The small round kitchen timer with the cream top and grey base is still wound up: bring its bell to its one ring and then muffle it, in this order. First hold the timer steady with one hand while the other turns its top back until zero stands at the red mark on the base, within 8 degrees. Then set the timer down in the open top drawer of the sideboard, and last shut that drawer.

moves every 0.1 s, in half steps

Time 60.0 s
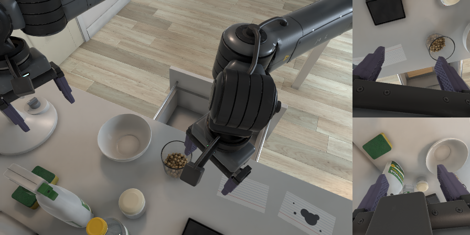C556 R430610324504599491569504572094e487563396 L514618295493600499435496576094e583562352

hold
R500506500 L500506500
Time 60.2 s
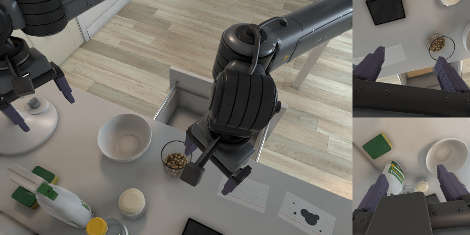C556 R430610324504599491569504572094e487563396 L514618295493600499435496576094e583562352

R500520500e500518500 L500520500e500518500
R500536500e500536500 L500536500e500536500
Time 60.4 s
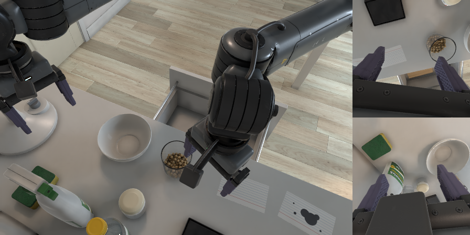C556 R430613324504599491569504572094e487565396 L514621295493600499435496576094e583563352

R500546500e500544500 L502546500e500544502
R500548500e502542500 L500548500e496540504
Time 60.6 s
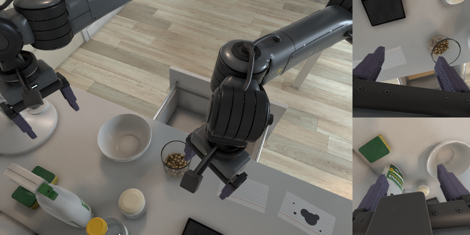C556 R430618324504599491569504572094e487569396 L514627295493600499435496576094e583568352

R500544500e500540500 L500544500e498540502
R500536500e498540500 L500536500e502540498
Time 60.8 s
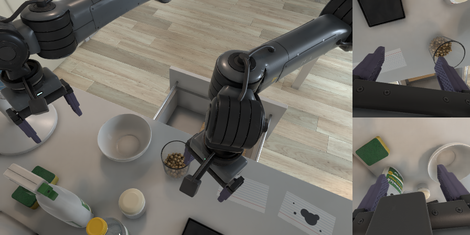C556 R430623324504599491569504572094e487574396 L514631295493600499435496576094e582572352

R500520500e498534500 L500520500e507536493
hold
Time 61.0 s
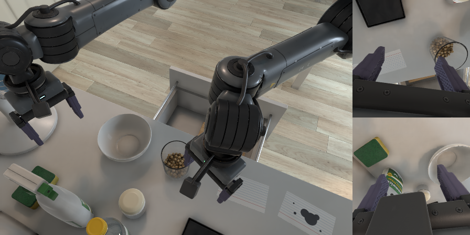C556 R430625324504599491569504572094e487578396 L514633295493600499435496576094e583576352

hold
hold
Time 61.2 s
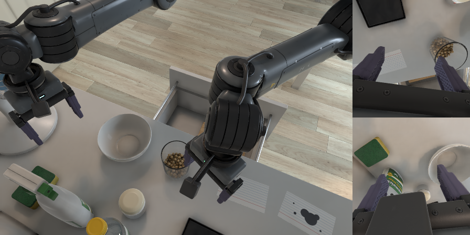C556 R430625324504599491569504572094e487578396 L514633295492600498435496576094e583577351

R500502500
L500502500
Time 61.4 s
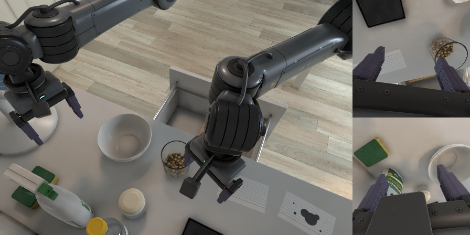C556 R430625324504599491569504572094e487578396 L514633295493600499435496576094e583577351

R506500497500496502500 L500500496498502500500
R517498492498488504500 L503496492492508501500
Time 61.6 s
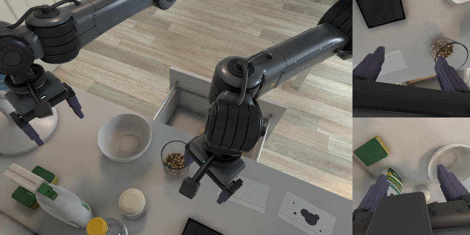C556 R431625323503600491567504574094e487578397 L514633295492600497436497577094e583577351

R530498485495480506500 L507494487485514505500
R540498480495472508500 L510492483481516506500
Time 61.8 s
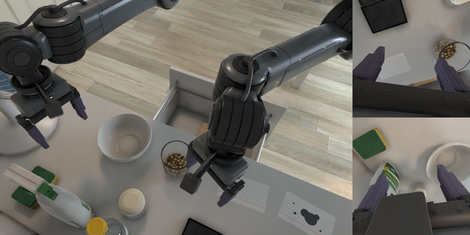C556 R434624321502599489560508579094e488579397 L515632293490599492441501581094e585577352

R544496478495466510500 L508492481477518508500
R547496477495464510500 L504492482475520511500
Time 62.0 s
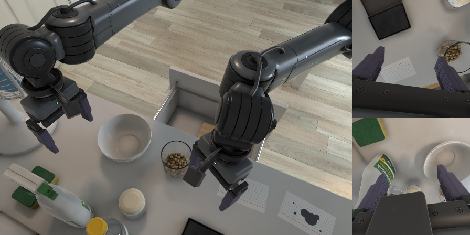C556 R439624319500599487549511587094e490579399 L516631291486598484447506584094e588579355

R549496475493466509500 L501494488476520514500
R549496475493466509500 L499492494476520514500
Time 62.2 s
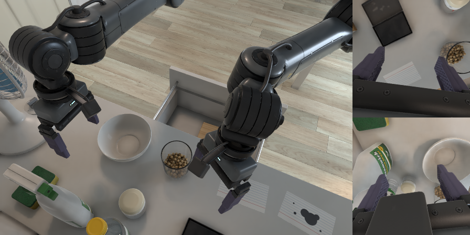C556 R445623316498599485536515592094e492580401 L516630290479595477453511587094e590580360

R549496475493464511500 L496492496476520516500
R549496477493464511500 L496492498476518518500e517502568
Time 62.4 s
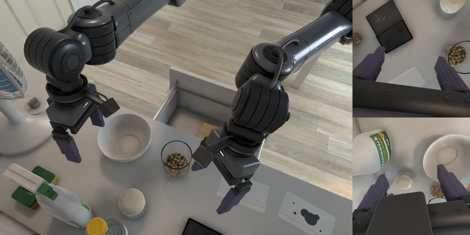C556 R450623313496598482522519596094e494580402 L515629289471591470459516590094e592580367

R549494477495466510500 L496492504476518518500e526502563
R549494475495466510500 L497492508478518520500e532500558
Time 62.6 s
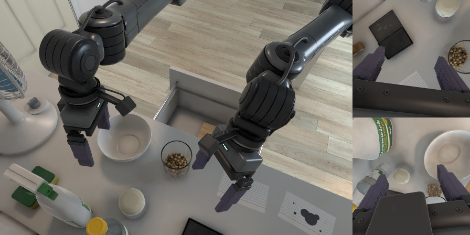C556 R455622310494598479509521597094e495581404 L515628290463586465464522591094e595580374

R547496473493466509500 L495492514480516522500e537498552
R547498475493466509500 L496492520480516522500e537496550
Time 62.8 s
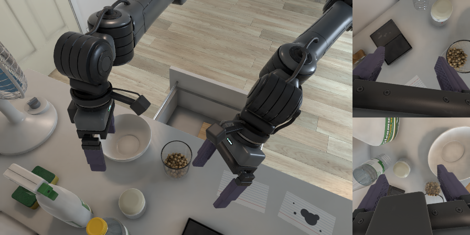C556 R461622308494597476495524597094e495581405 L515627292454580461467526591094e599580379

R547500475495464510500 L498490524479514524500e533492552
R543504474497464510500 L499490528481514526500
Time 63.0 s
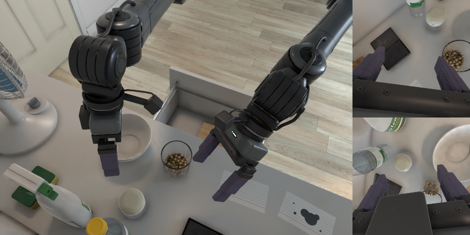C556 R466622305493596474481525595094e495581405 L514626294445572458470530590094e602580385

R539510474499464508496 L501490532481514526500
R535516471499464508500 L502488536481514526500
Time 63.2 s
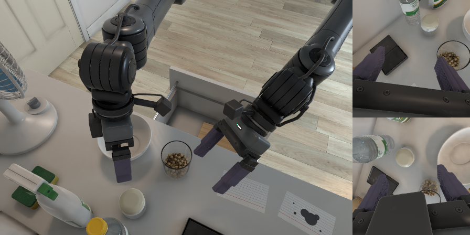C556 R470623302494596473467524591094e495581405 L514625298436563456471533590094e606578390

R529522471501466508491 L504488539483512526500
R519530472505466507500 L508490539485512525500
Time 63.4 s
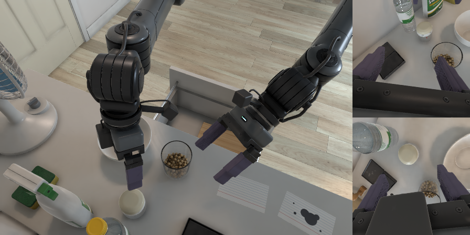C556 R473626299494596473455522587094e494580403 L515624303428554455472536589094e611577394

R511532475508472505488 L508490535490510521500
R506528481506480505500 L507492527492506517500
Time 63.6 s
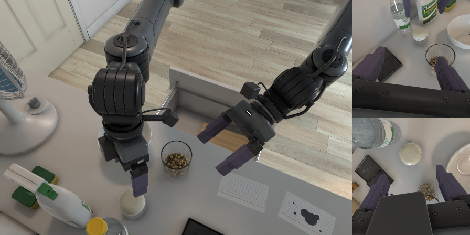C556 R474630296495597475446518582083e492580399 L516622306423547456472537589094e615576396

R499520490504488502500 L504496517495504512500
R496510498 L501500508
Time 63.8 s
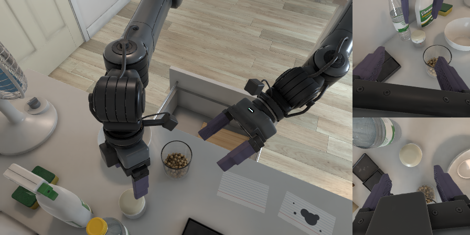C556 R473632295495597476443517580082e491579397 L517622308421543456472538588094e617576397

hold
hold
hold
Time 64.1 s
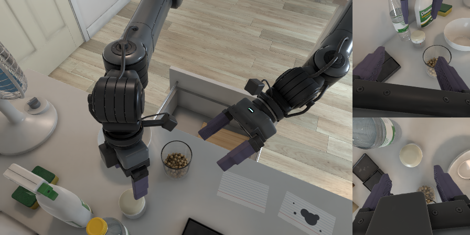C556 R474631295495597476443517580082e491579397 L517622308421543456472538588094e617576397

hold
hold
R499508494506500499500
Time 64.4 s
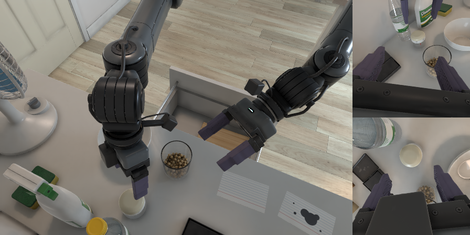C556 R473632295496597477443517581082e491579397 L517622308421543456472538588094e617576397

R497518488514500497500
R494526479520500498500
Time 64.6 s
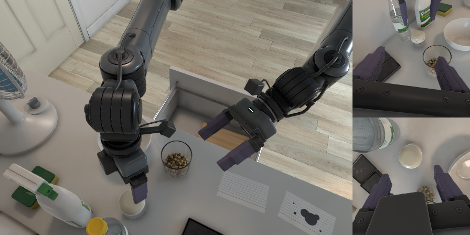C556 R473634293497599483443512581082e491578393 L517622308421543456472538588094e617576397

R494534477524500497496
R494548477523500494500
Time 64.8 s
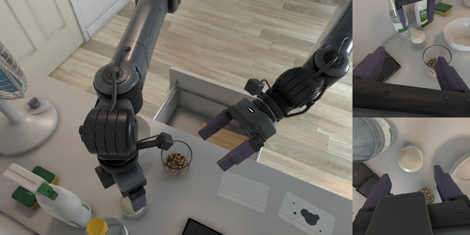C556 R472639290498600493443505582082e489575385 L517622308421543456472538588094e617576397

R494560481521500496493
R497564492512500497500
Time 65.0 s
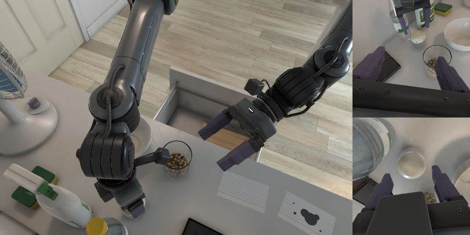C556 R472646288500600500443500582075e487570377 L516622308421543456472538588094e617576397

R500558498
R500550502
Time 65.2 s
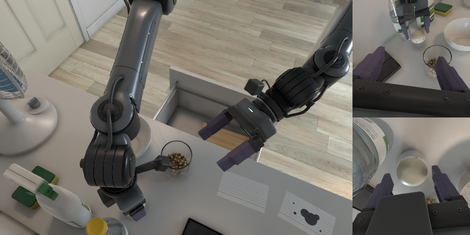C556 R472652289500600500443500582075e487568373 L517622308421543456472538588094e617576397

R500536500
R500516498
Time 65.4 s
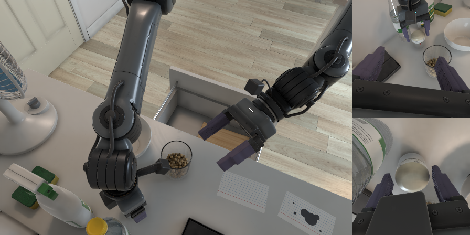C556 R472655288500600500443500582075e486567371 L516622308421543456472538588094e617576397

hold
R500500502
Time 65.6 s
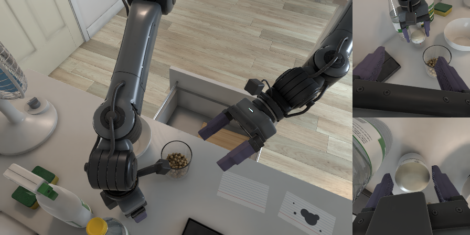C556 R472655289500600500443500582075e486567371 L517622308421543456472538588094e617576397

R500500502500500500470
hold
R500500500
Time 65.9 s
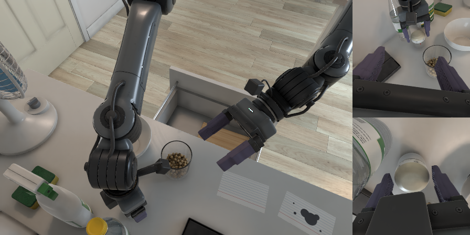C556 R472655289500600500443500582075e486567372 L517622308421543456472538588094e617576397

hold
hold
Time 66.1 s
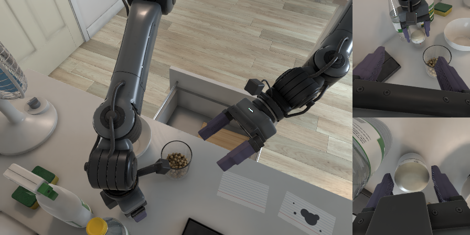C556 R472655289500600500443500582067e486567372 L517622308421543456472538588094e617576397

hold
hold
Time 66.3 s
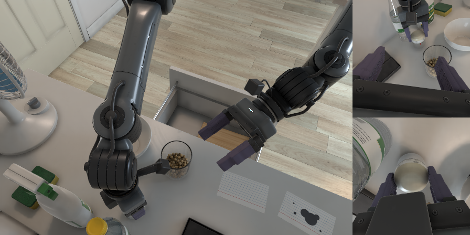C556 R472655289500600500443500582061e486567372 L517622308421543456472538588094e617576397

hold
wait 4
Re514502497
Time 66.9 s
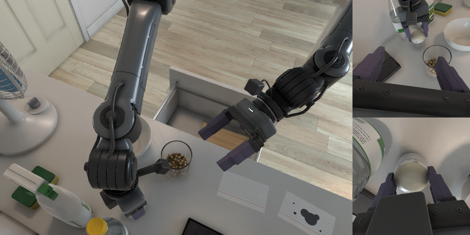C556 R472655289500600500443500582061e486567372 L516622308421543456472538588094e617576397

hold
R502492500e518504502 L502500502
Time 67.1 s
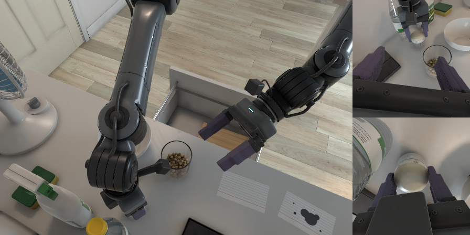C556 R472655289500600500443500582061e488567371 L517622308421543456472538588094e617576397

R498468500e515510512 L501498506500502504500
R502442498 L503496510497502506500
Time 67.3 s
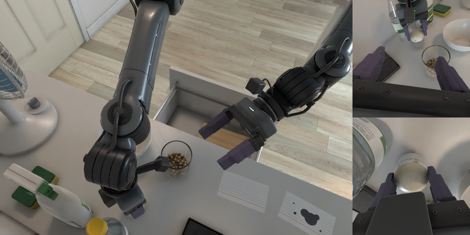C556 R472651289500600500443500582061e490568373 L517622309420542457472537588094e617576397

R502416500 L507496515495502508500
R509402509498500500500 L508496521495504512500
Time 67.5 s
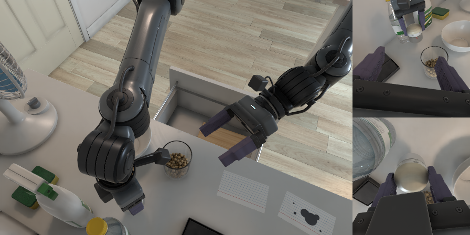C556 R472641289500600499443501582061e491570376 L518621310418538457471538588094e619575398

R524404521496500498500 L509496525495504514500
R541416534493500493500 L511494527494504516500
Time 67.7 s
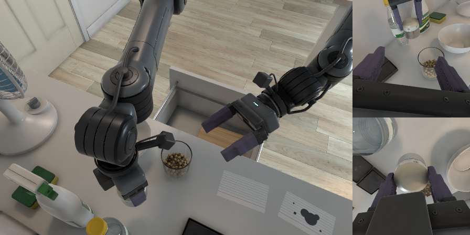C556 R476630292501600497443503582061e492573381 L519621313416533457471538588094e621574399

R555434550489500491500 L513492530494506516500
R568452561485500488500 L517494532494506516500
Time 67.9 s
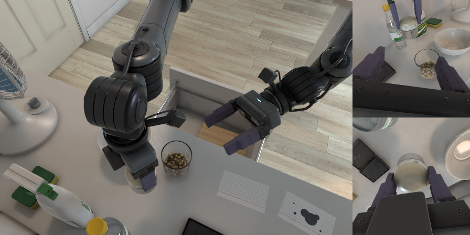C556 R482624298505600492443510582061e496576388 L520620316413527459470539587094e624573400

R578466566485500488500 L519494532496504518500
R580472567485500488500 L517494532496504518500
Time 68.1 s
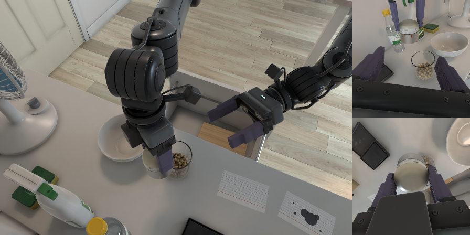C556 R491620305509599486444517581061e502579398 L522619320411521460469538587094e626572401

R578474566483500488500 L515494530496504516500
R576476566483500486500 L515494526497504514500
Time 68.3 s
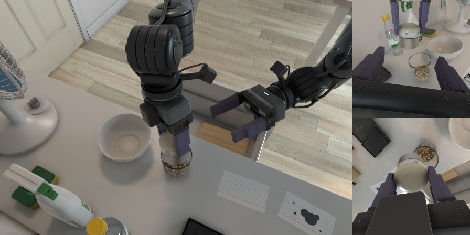C556 R499617312514597479445525580061e509581408 L524619323409515461468537587094e628572402

R574476564485500488500 L514496524497502510500
R566476557487500491500 L512498517497502508500
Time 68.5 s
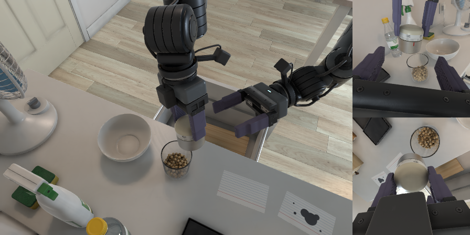C556 R507615319518595473446532578061e516580418 L526618326409511461468537587094e630571403

R548482543489500491500 L509498513499502508500
R530490525493500493500 L505498507
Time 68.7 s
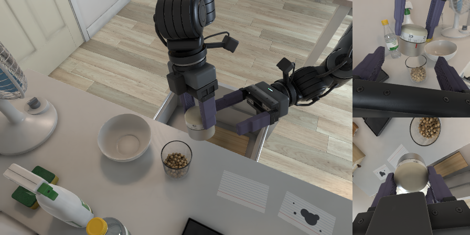C556 R512613323521593470447537577061e521579425 L527618327408509462467536587094e631570403

R515494510e504498517
R502498502e493502505
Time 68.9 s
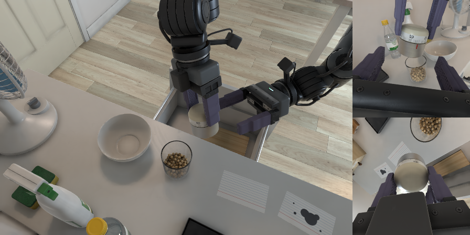C556 R513613324521593469448537577061e522578428 L527618327408509462467536587094e631570403

Re498500500
R500500500
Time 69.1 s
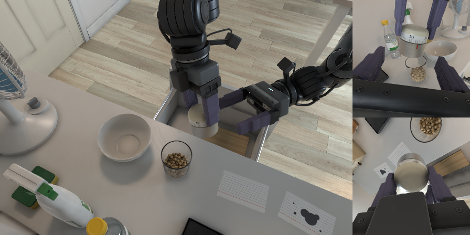C556 R513613324521593469448537577061e521578428 L527618327408509462467536587094e631570403

hold
L492500497500500502496
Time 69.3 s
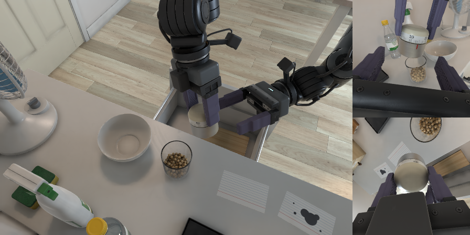C556 R513613324521593469448537577061e521578428 L527618327408509462467536587094e631570403

L475502489
L458504482500500500489
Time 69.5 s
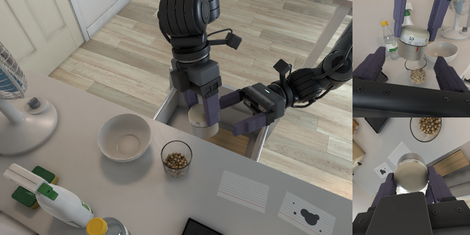C556 R513613324521593469448537577061e521578428 L523618326408508462467536587085e629571402

L444506476
L444506476500500500497
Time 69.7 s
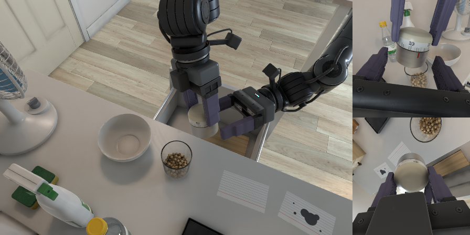C556 R513613324521593469448537577061e521578428 L517619323408508462467536587080e625574399

L454504481
L469502487
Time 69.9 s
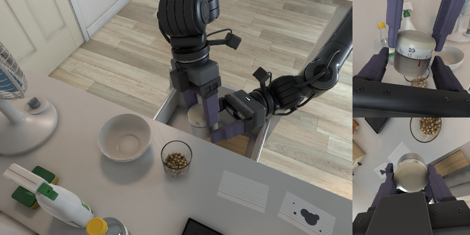C556 R513613324521593469448537577061e521578428 L512619321408508462467536587080e621575397

L484502494
L496500498
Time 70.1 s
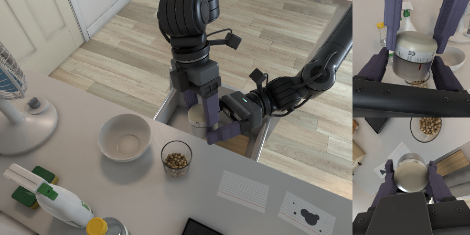C556 R513613324521593469448537577061e521578428 L511619321408508462467536587080e619576396

hold
L500500500500500500465
hold
L500500500
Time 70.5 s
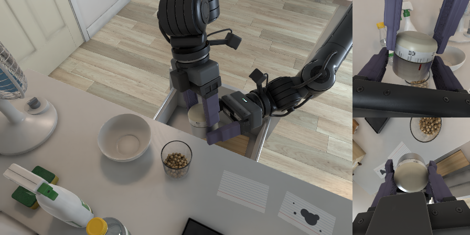C556 R513613324521593469448537577061e521578427 L511619321408508462467536587080e619576396

hold
hold
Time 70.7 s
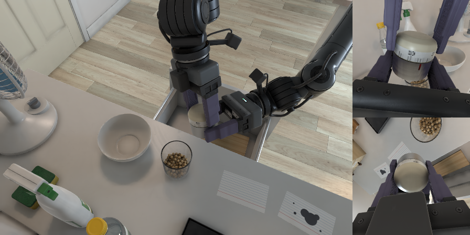C556 R513613324521593469448537577061e521578427 L511620321408508462467536587062e619576396

hold
hold
hold
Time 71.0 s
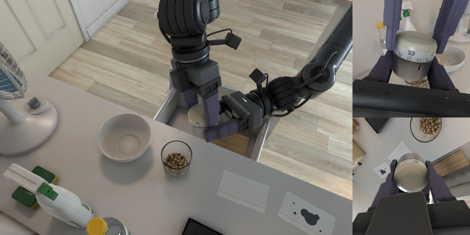C556 R513613324521593469448537577061e521578427 L511620321408508462467536587061e619576396

R500500500495480506500e498502500
R500500500491458513500
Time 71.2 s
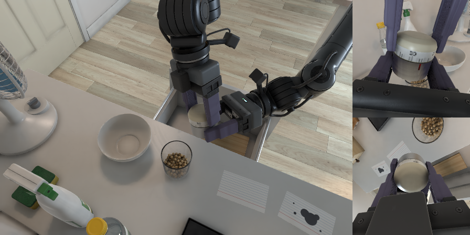C556 R513613324521593469439537570061e521578427 L511620321408508462467536587061e619576396

R500498500486442519500
R500498500484430522500e500498502
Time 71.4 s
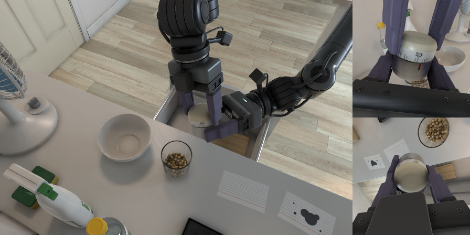C556 R513613324521593469421535551061e522578427 L511620321408508462467536587061e619576396

R500500500481424524500
R500500500481424526500e500500502
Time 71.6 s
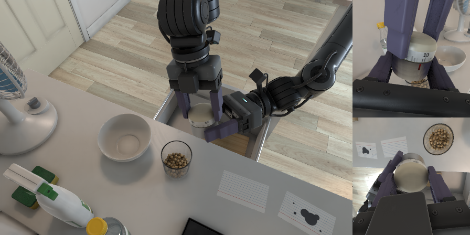C556 R513613324521593469407529523061e522578427 L511620320408508462467536587061e619576396

R500500500481424524500e496502502
R500498500481424524500
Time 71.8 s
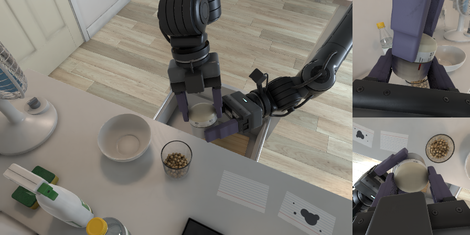C556 R513613324521593469402520494061e521578427 L511620321408508462467537587061e619576396

R500498500481424526500
R502498500481426524500e500500502
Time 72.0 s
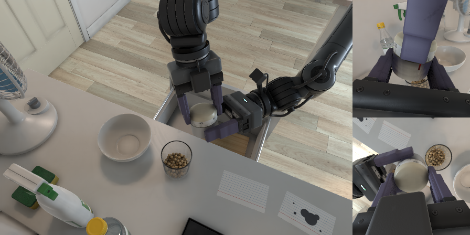C556 R513613324521593469407509465061e522578428 L511619321408508462467536587061e619576396

R500500500486442519500
R500500500491462511500
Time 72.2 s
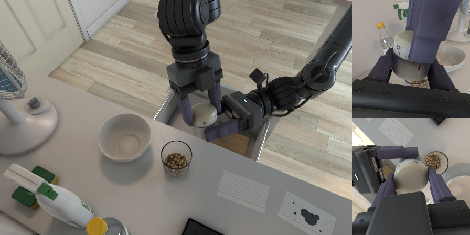C556 R513613324521593469415502448061e521578428 L511620320408508462467537587061e619576396

R502498500495482506500
hold
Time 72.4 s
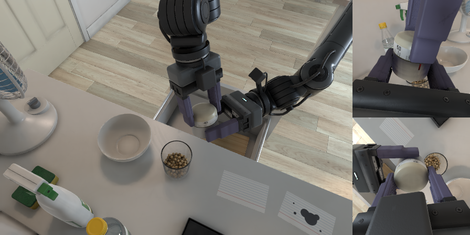C556 R513613324521593469416501445061e521578428 L511619321409507459464537586061e619576397

R500500500
hold
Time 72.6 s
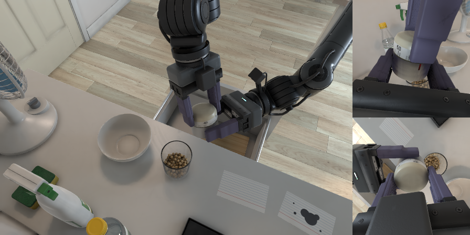C556 R513613324521593469416501445061e521578428 L511619320409507459464537586061e619576397

L500500502502506498521
hold
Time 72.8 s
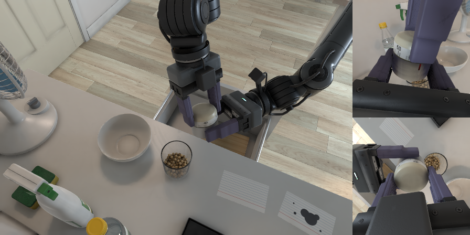C556 R513613324521593469416501445061e521578428 L511619320409507459464537586061e619576397

hold
L498500500
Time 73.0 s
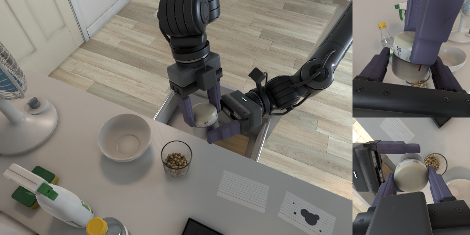C556 R513613324521593469418500443061e522578428 L511619321408508461466536587082e619576397

hold
hold
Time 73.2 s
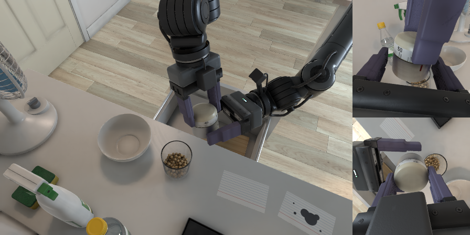C556 R513613324521593469418500443061e522578428 L511619320408508461467536587082e619576396

L504500502
L521498510
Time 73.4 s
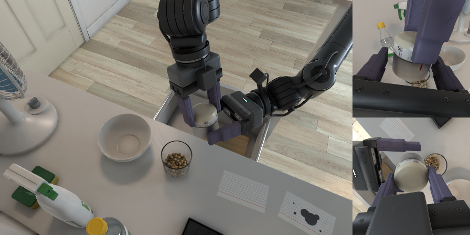C556 R513613324521593469418500443061e522578428 L512619321408508462467536587082e620576396

R500498500 L542498520500500500497
L559502532502498496500e547476535
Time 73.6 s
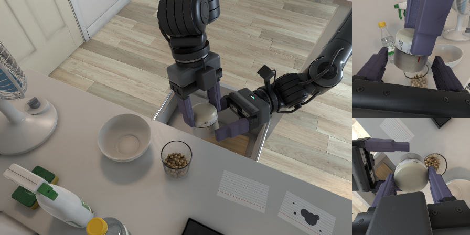C556 R513613324521593469418500443061e522578428 L517619324408509462467536587082e623574398

L564508543507494491500e545466551
L543518547512488481500e519462566
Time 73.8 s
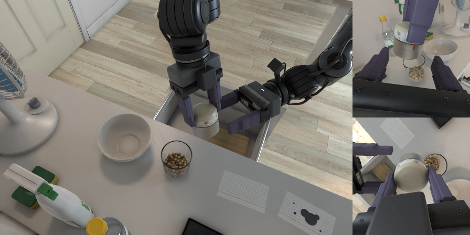C556 R513613324521593469418500443061e522578428 L524621328410515459466535587079e628571404

R500502504 L519528546515484475483
R497510514500500502500 L509534547515484473500
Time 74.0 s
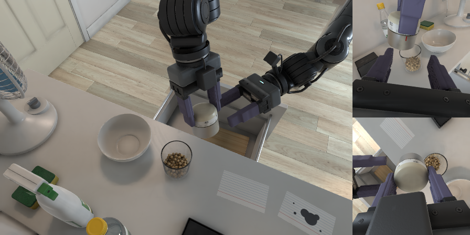C556 R513613325521593469418500443061e522579428 L525624334414526455464533587062e628567411

R497524528 L513538552517484474490
R497540544500500502500 L518540558517486474500
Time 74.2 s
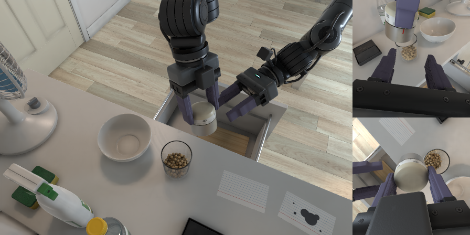C556 R513617328520593469418499443061e523578431 L527628339420537452462531587055e625562418

R498550556502500504500 L519542564517486472492
R497556564502500504500 L525542567519486472500e487454547
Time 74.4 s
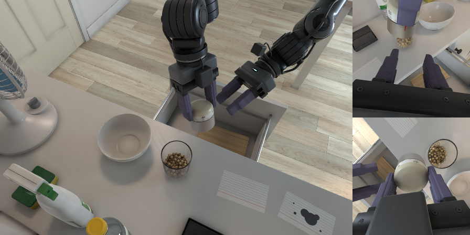C556 R513623335519593470418498443061e525576437 L530633347428549451461530587047e623557425

R493558566502500504500e524472561 L529542571519486472492e509462531
R499560566502502504500 L536544576519488472500e518468524
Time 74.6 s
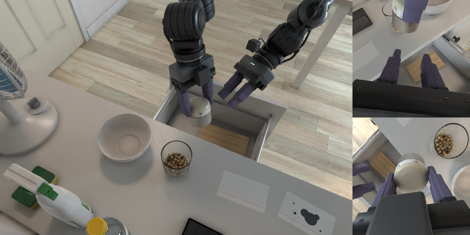C556 R512630342517594470418497443061e528573444 L534638355436560452460528587039e624552429

R495560568501502506500 L536544582519488472493e518474518
R497560568500500504500 L539542585519488472500e516476516
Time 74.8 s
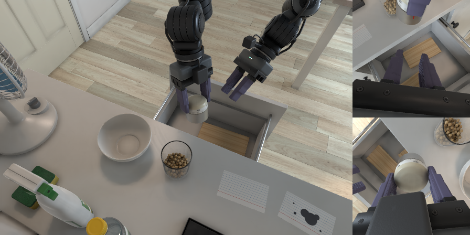C556 R512636350515594470417496444061e528570450 L538642364445569454459526588032e626549431

R497560566500500504500 L545540585519488472492e519484508
R497558564502500504500 L549538588519488472500e522492500
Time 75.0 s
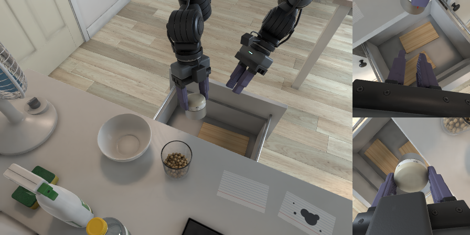C556 R512643357514595470417494444061e531567455 L543647374455578457458524587024e628547432

R495558566502500504500 L549536590519490474493e521498494
R493558566502500504500 L549534590517490474500e517500494
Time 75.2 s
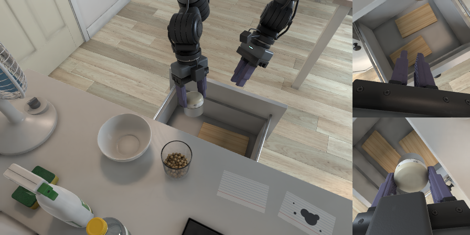C556 R511650364512595471418494444061e532564459 L549650384464585461457522587017e631547431

R495558566502500504500 L551532588517490474494e504498500
R496554562502502504500 L549528586517490476500e500498504
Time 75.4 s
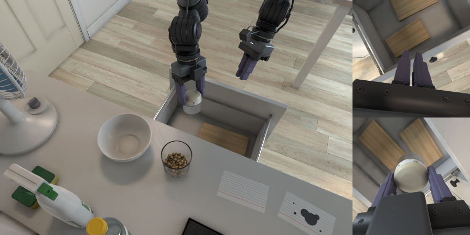C556 R510656371511595472418492444061e532562462 L555654393474590465456521587011e632547431

R496548556500502504500 L546524579516492478500e496498504
R498538542e486492519 L538518560514494481500e491496505
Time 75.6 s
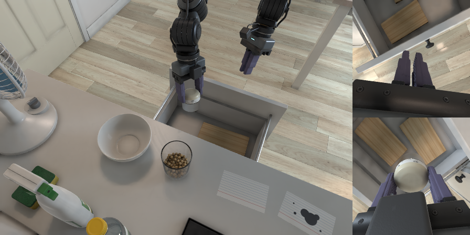C556 R510661377509595471417491445061e531561464 L560656402482594470455520587011e632546431

R499526528502500502500e487496513 L524510541509494487500e494498501
R499512514 L512506521
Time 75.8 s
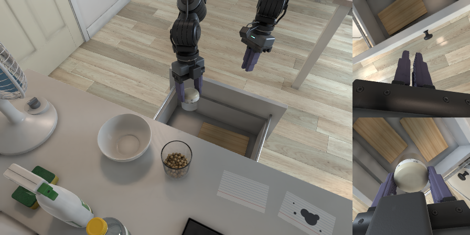C556 R510664380508596472417491445061e530560466 L561657406486595472454519587011e631546432

R502502504 L506502505500500498503
hold
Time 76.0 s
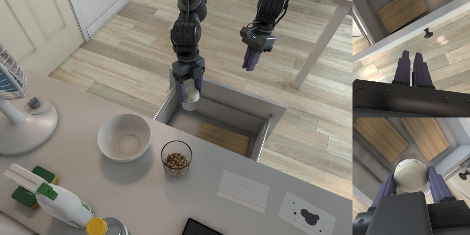C556 R510664380508596472417491444061e530560466 L562657406487595472454519587011e631546431

hold
hold
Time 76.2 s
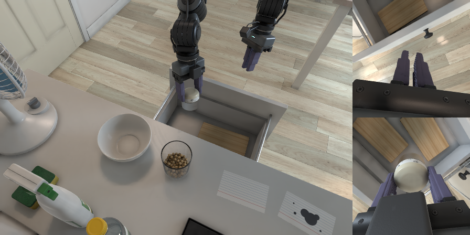C556 R510664380508596472417491444061e530560466 L562657406487595472454519587014e631546432

L500500500500500500496
hold
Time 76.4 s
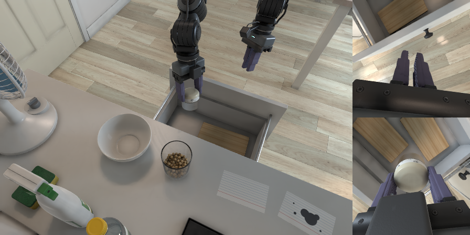C556 R510664380508596472417491444061e530560466 L562657406487595472454519587014e631546432

hold
Le505508494
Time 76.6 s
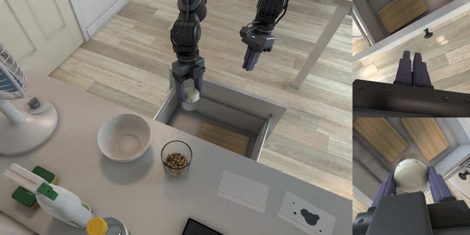C556 R510664380508596472417491444061e530560466 L562657406487595472454519587008e631546432

Le512518483
Le517524476
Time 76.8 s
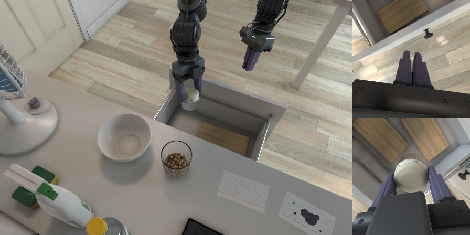C556 R510664380508596472417491444061e530560466 L562657405487595472454519587008e632548430

R500510502502500500500 L500508500e510522477
R500532504508500503500 L500520500e500520484
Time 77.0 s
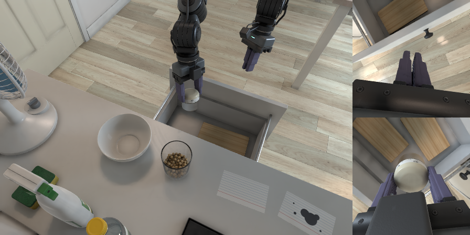C556 R510666380508596474417492444061e530561466 L562658406487595472454519587008e633551427

R498558504514500505500 L498534500e489518487
R497580506517500506500 L498548498e481522486
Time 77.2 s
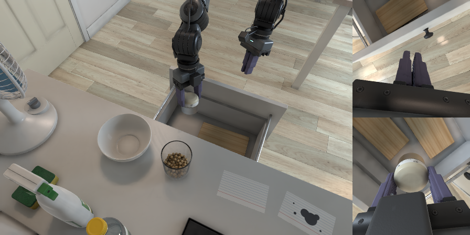C556 R510673381506598479417493444061e528564462 L562662406487595472454519587008e632553426

R495594508521500506500 L498558498e473520489
R495600508523500508500 L498566500e467522491
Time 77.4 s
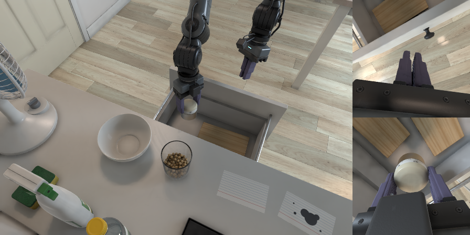C556 R510685381504599488418496443061e525569456 L562669405487595472454520587008e629555425

R497600508523500508500 L498570500e464526482
R499596508519500506500 L498570500e462530476
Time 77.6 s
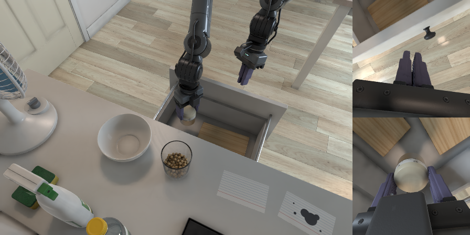C556 R510696382501600496418498443061e521574447 L562677405487595472454520587008e625558423

R498584504512500503500 L498564500e464530474
R498568504 L498556500502500500500e469530473
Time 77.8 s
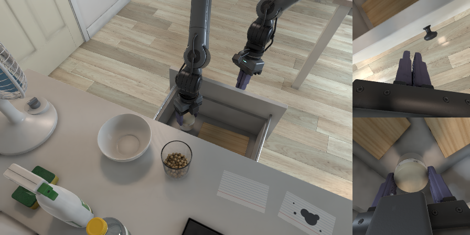C556 R509705382500600499418499443061e518577438 L561684405487595472454520587008e621561420

R502552502 L498546502e475526471
R502536502 L500534502e482520476
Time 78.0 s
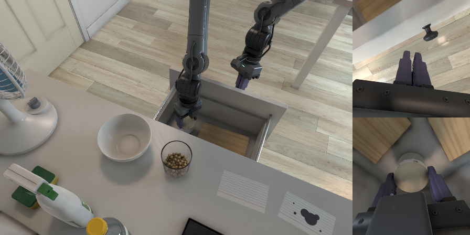C556 R509710383500600499418500443061e516579432 L561689405487595472454519587008e618564417

R500520500 L500520500e490514485
L500508500
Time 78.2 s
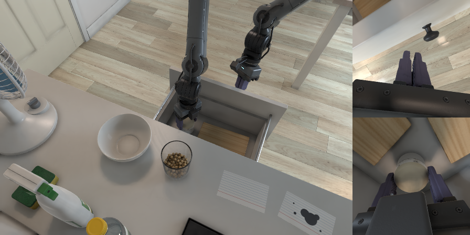C556 R509711383500600499418500443061e515580430 L561691405487595472454519587008e616566415

hold
hold
hold
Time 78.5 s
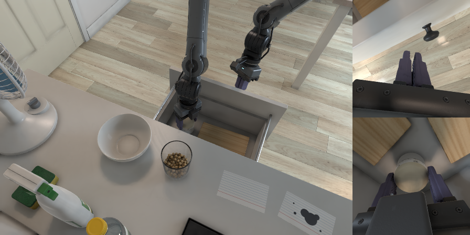C556 R509711383500600499418500443061e515580430 L561691405487595472454519587008e616566415

R500504502502500500517
R500500502
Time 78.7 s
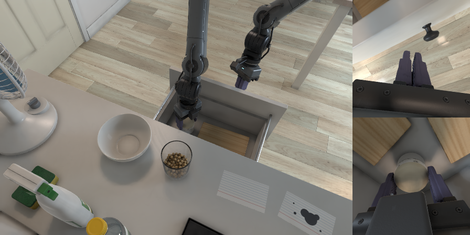C556 R509711382500600500418500443061e515580430 L561691405487595472454519587008e616566415

R500480502
R500454502
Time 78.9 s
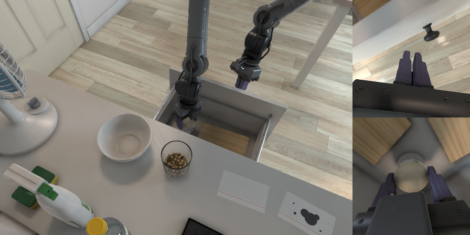C556 R509710382500600500418500443061e516579432 L561691405487595472454519587008e616566415

R502426502
R502410500
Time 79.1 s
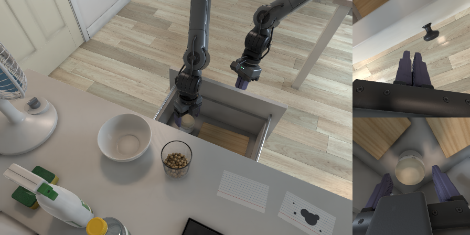C556 R509702383500600500418500443078e518577439 L561691405487595472454519587008e617566415

R502402500
R500398500 L498500498
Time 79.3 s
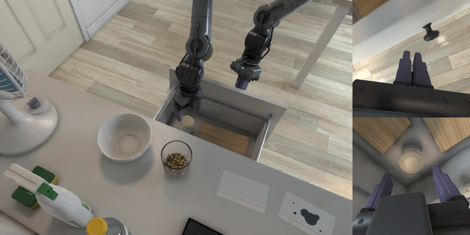C556 R509691383500600500418500443078e520574447 L561691405487595472454519587008e617566415

R500398500e508472559 L493500489
R498398502 L490500479
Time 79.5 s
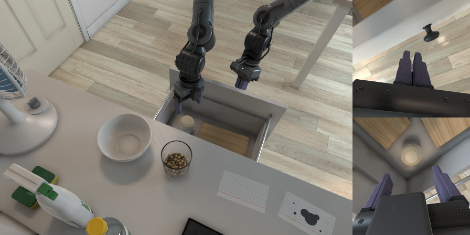C556 R509680383500600500418500443078e521571454 L561691404487595472454519587008e616566414

R485402505498500502500 L489500473
R469408509493500505500 L487500472
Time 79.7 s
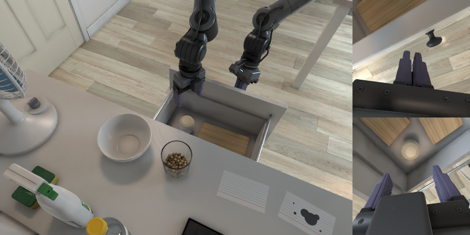C556 R508669383499600499418499443078e519569459 L559691401487595472454519587008e616567414

R446422517491500511500 L483500470498500502500
R425438522489500513500e484466555 L482500462496500502500
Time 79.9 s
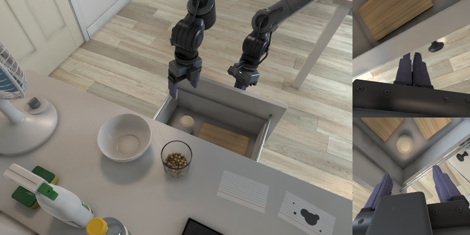C556 R503660385496600496418494443078e515566466 L558691399487595472454519587008e616567413

R409454525484500514500e501460550 L472500439494500503500
R403462522484500516500e503460547 L462500420489500505500
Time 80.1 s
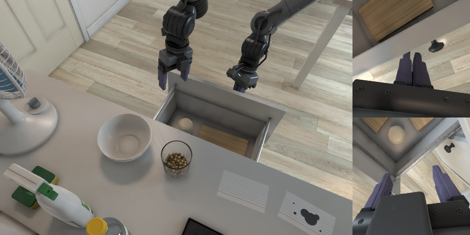C556 R493655388490599491418487444078e516561471 L556691394486595471454520587007e615569411

R405466522484500518500e500464540 L455500407487500507500
R413470521484500516500e498468536 L454500403487500507500
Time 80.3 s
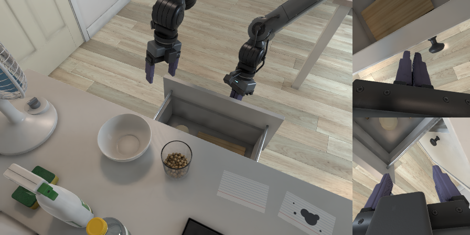C556 R483651391484597485420478445078e516557476 L552691385484593467454523586008e613571408

R434478517489500511500e495476526 L454498401485500507500
R455484511493500507500 L454498401485498507500
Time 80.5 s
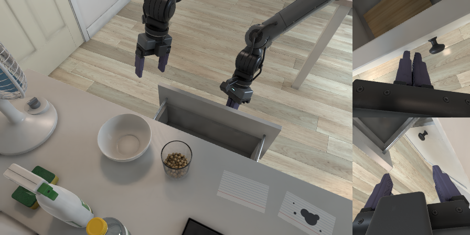C556 R475649393479596481421472446078e515555479 L547691375482591463453526585008e611573404

R477492506495500506500 L454498401485498507500
L454496401485500507500e473520453
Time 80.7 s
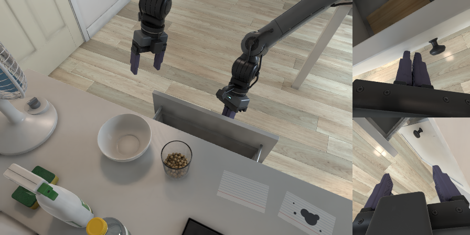C556 R472648394478595479421470446078e515553480 L542691365481589458452529583008e607575400

L456496405487500507500e475520449
L457494411487500507500e473514453
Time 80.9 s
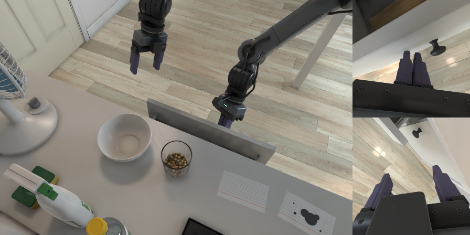C556 R472648394477595479421469446078e515554480 L538691356479587455452531582008e604577394

L464494424489500507500e476510457
L472496441491500505500e480508464
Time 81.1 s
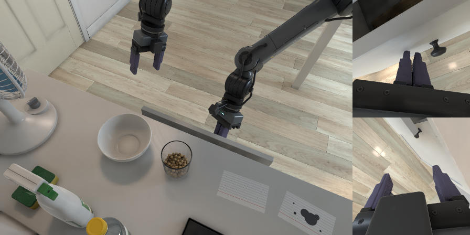C556 R472648394477595479421469446078e515553480 L534691348477585452451533581008e601578390

L478498456e483506472
L482498464e489506475
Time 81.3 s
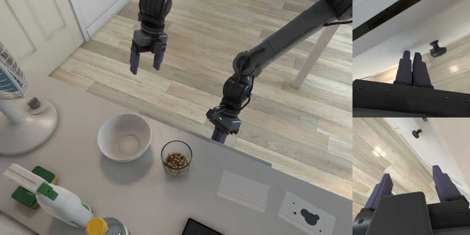C556 R472648394477595479421469446078e515553480 L532691343476584450451534580008e599579387

L483496468e490504477
L483496468e488504481
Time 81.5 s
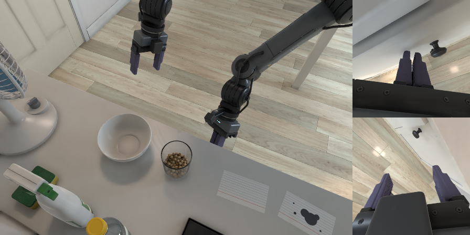C556 R472648394477595479421469446078e515553480 L530691340476584451451534580008e598579384

L483498468498500502500e488502483
L485498470
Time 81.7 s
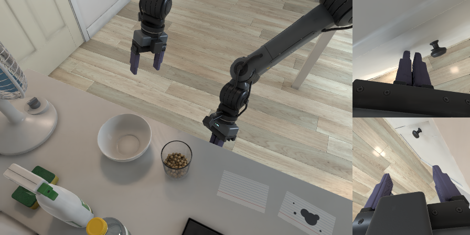C556 R472648394477595479421469447078e515553480 L529691337476583450451534580008e597580382

L492498485
R500500500
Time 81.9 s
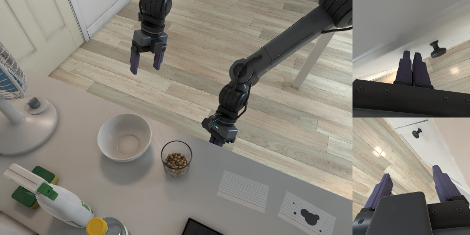C556 R472648394477595479421469446078e515553480 L528691336476583450451534580008e596580382

hold
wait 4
R496498496
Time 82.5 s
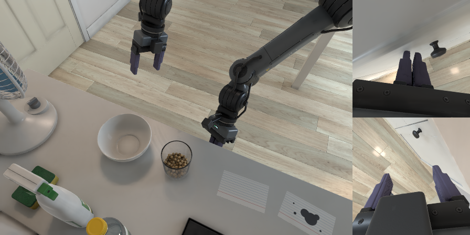C556 R472648394477595479421469446078e515553480 L528691336476583450451534580008e596580382

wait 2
R498500498
hold
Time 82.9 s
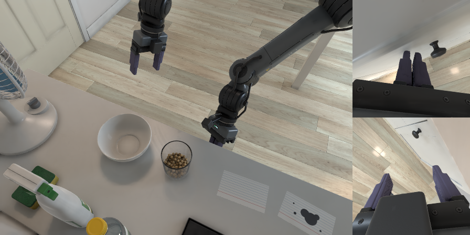C556 R472647394477595479421469447078e515554480 L528691336476583450451534580008e596580382

L500496500500500500514
L507490515504500496500e514496524
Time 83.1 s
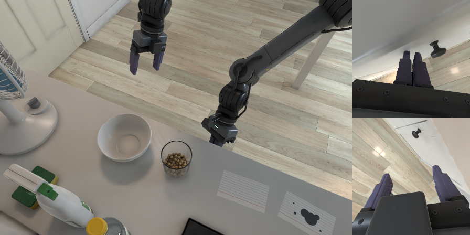C556 R472647394477595479421469447078e515554480 L528690336476583450451534580008e597580382

L518484538511500495540e526494543
L528482559517500492500
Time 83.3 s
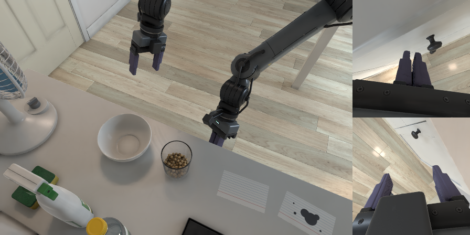C556 R472647394477595479421469447078e515554480 L530688341479587455452531582012e600579386

L534478564519500492540
L528476561517500492540
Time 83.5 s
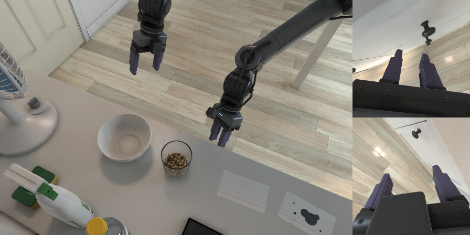C556 R472647394477595479421469447078e515554480 L534685348481590461452526584041e604578392

L525482553515500492540
L516486540511500495532e522494518
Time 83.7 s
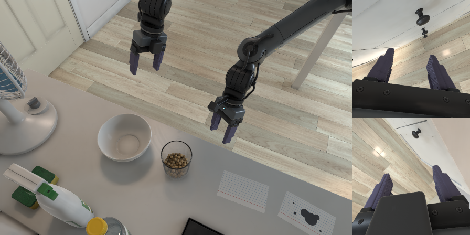C556 R472647394477595479421469447078e515554480 L536684353484593466453523585070e607576396

L512492521506500497500e515498508
hold
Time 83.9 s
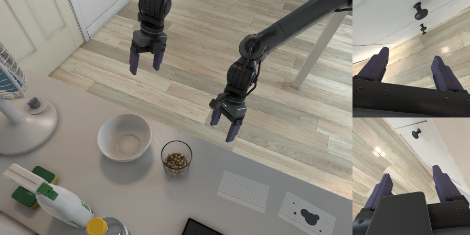C556 R472647394477595479421469447078e515554480 L538683355485593468454522586080e609576397

hold
hold
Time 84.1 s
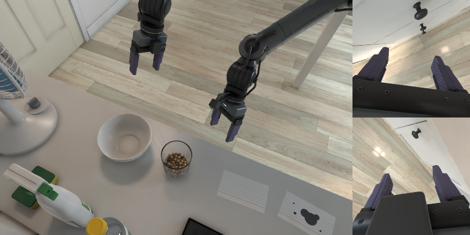C556 R472647394477595479421469447078e515554480 L537683355485593468454522586080e609576397

hold
hold
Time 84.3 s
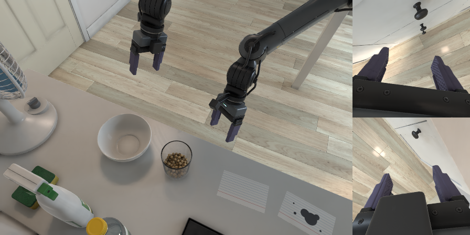C556 R472647394477595479421469447078e515554480 L537683355485593468454522586080e609576397

hold
hold
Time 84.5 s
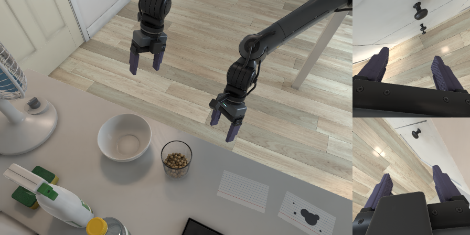C556 R472647394477595479421469447078e515554480 L537683355485593468454522586080e609576397

hold
hold
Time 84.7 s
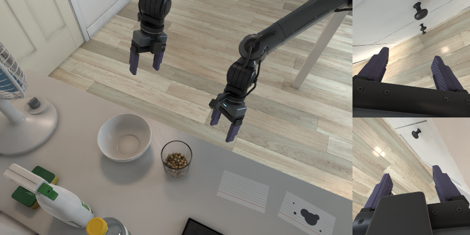C556 R472647394477595479421469447078e515554480 L537683355485593468454522586080e609576397

done
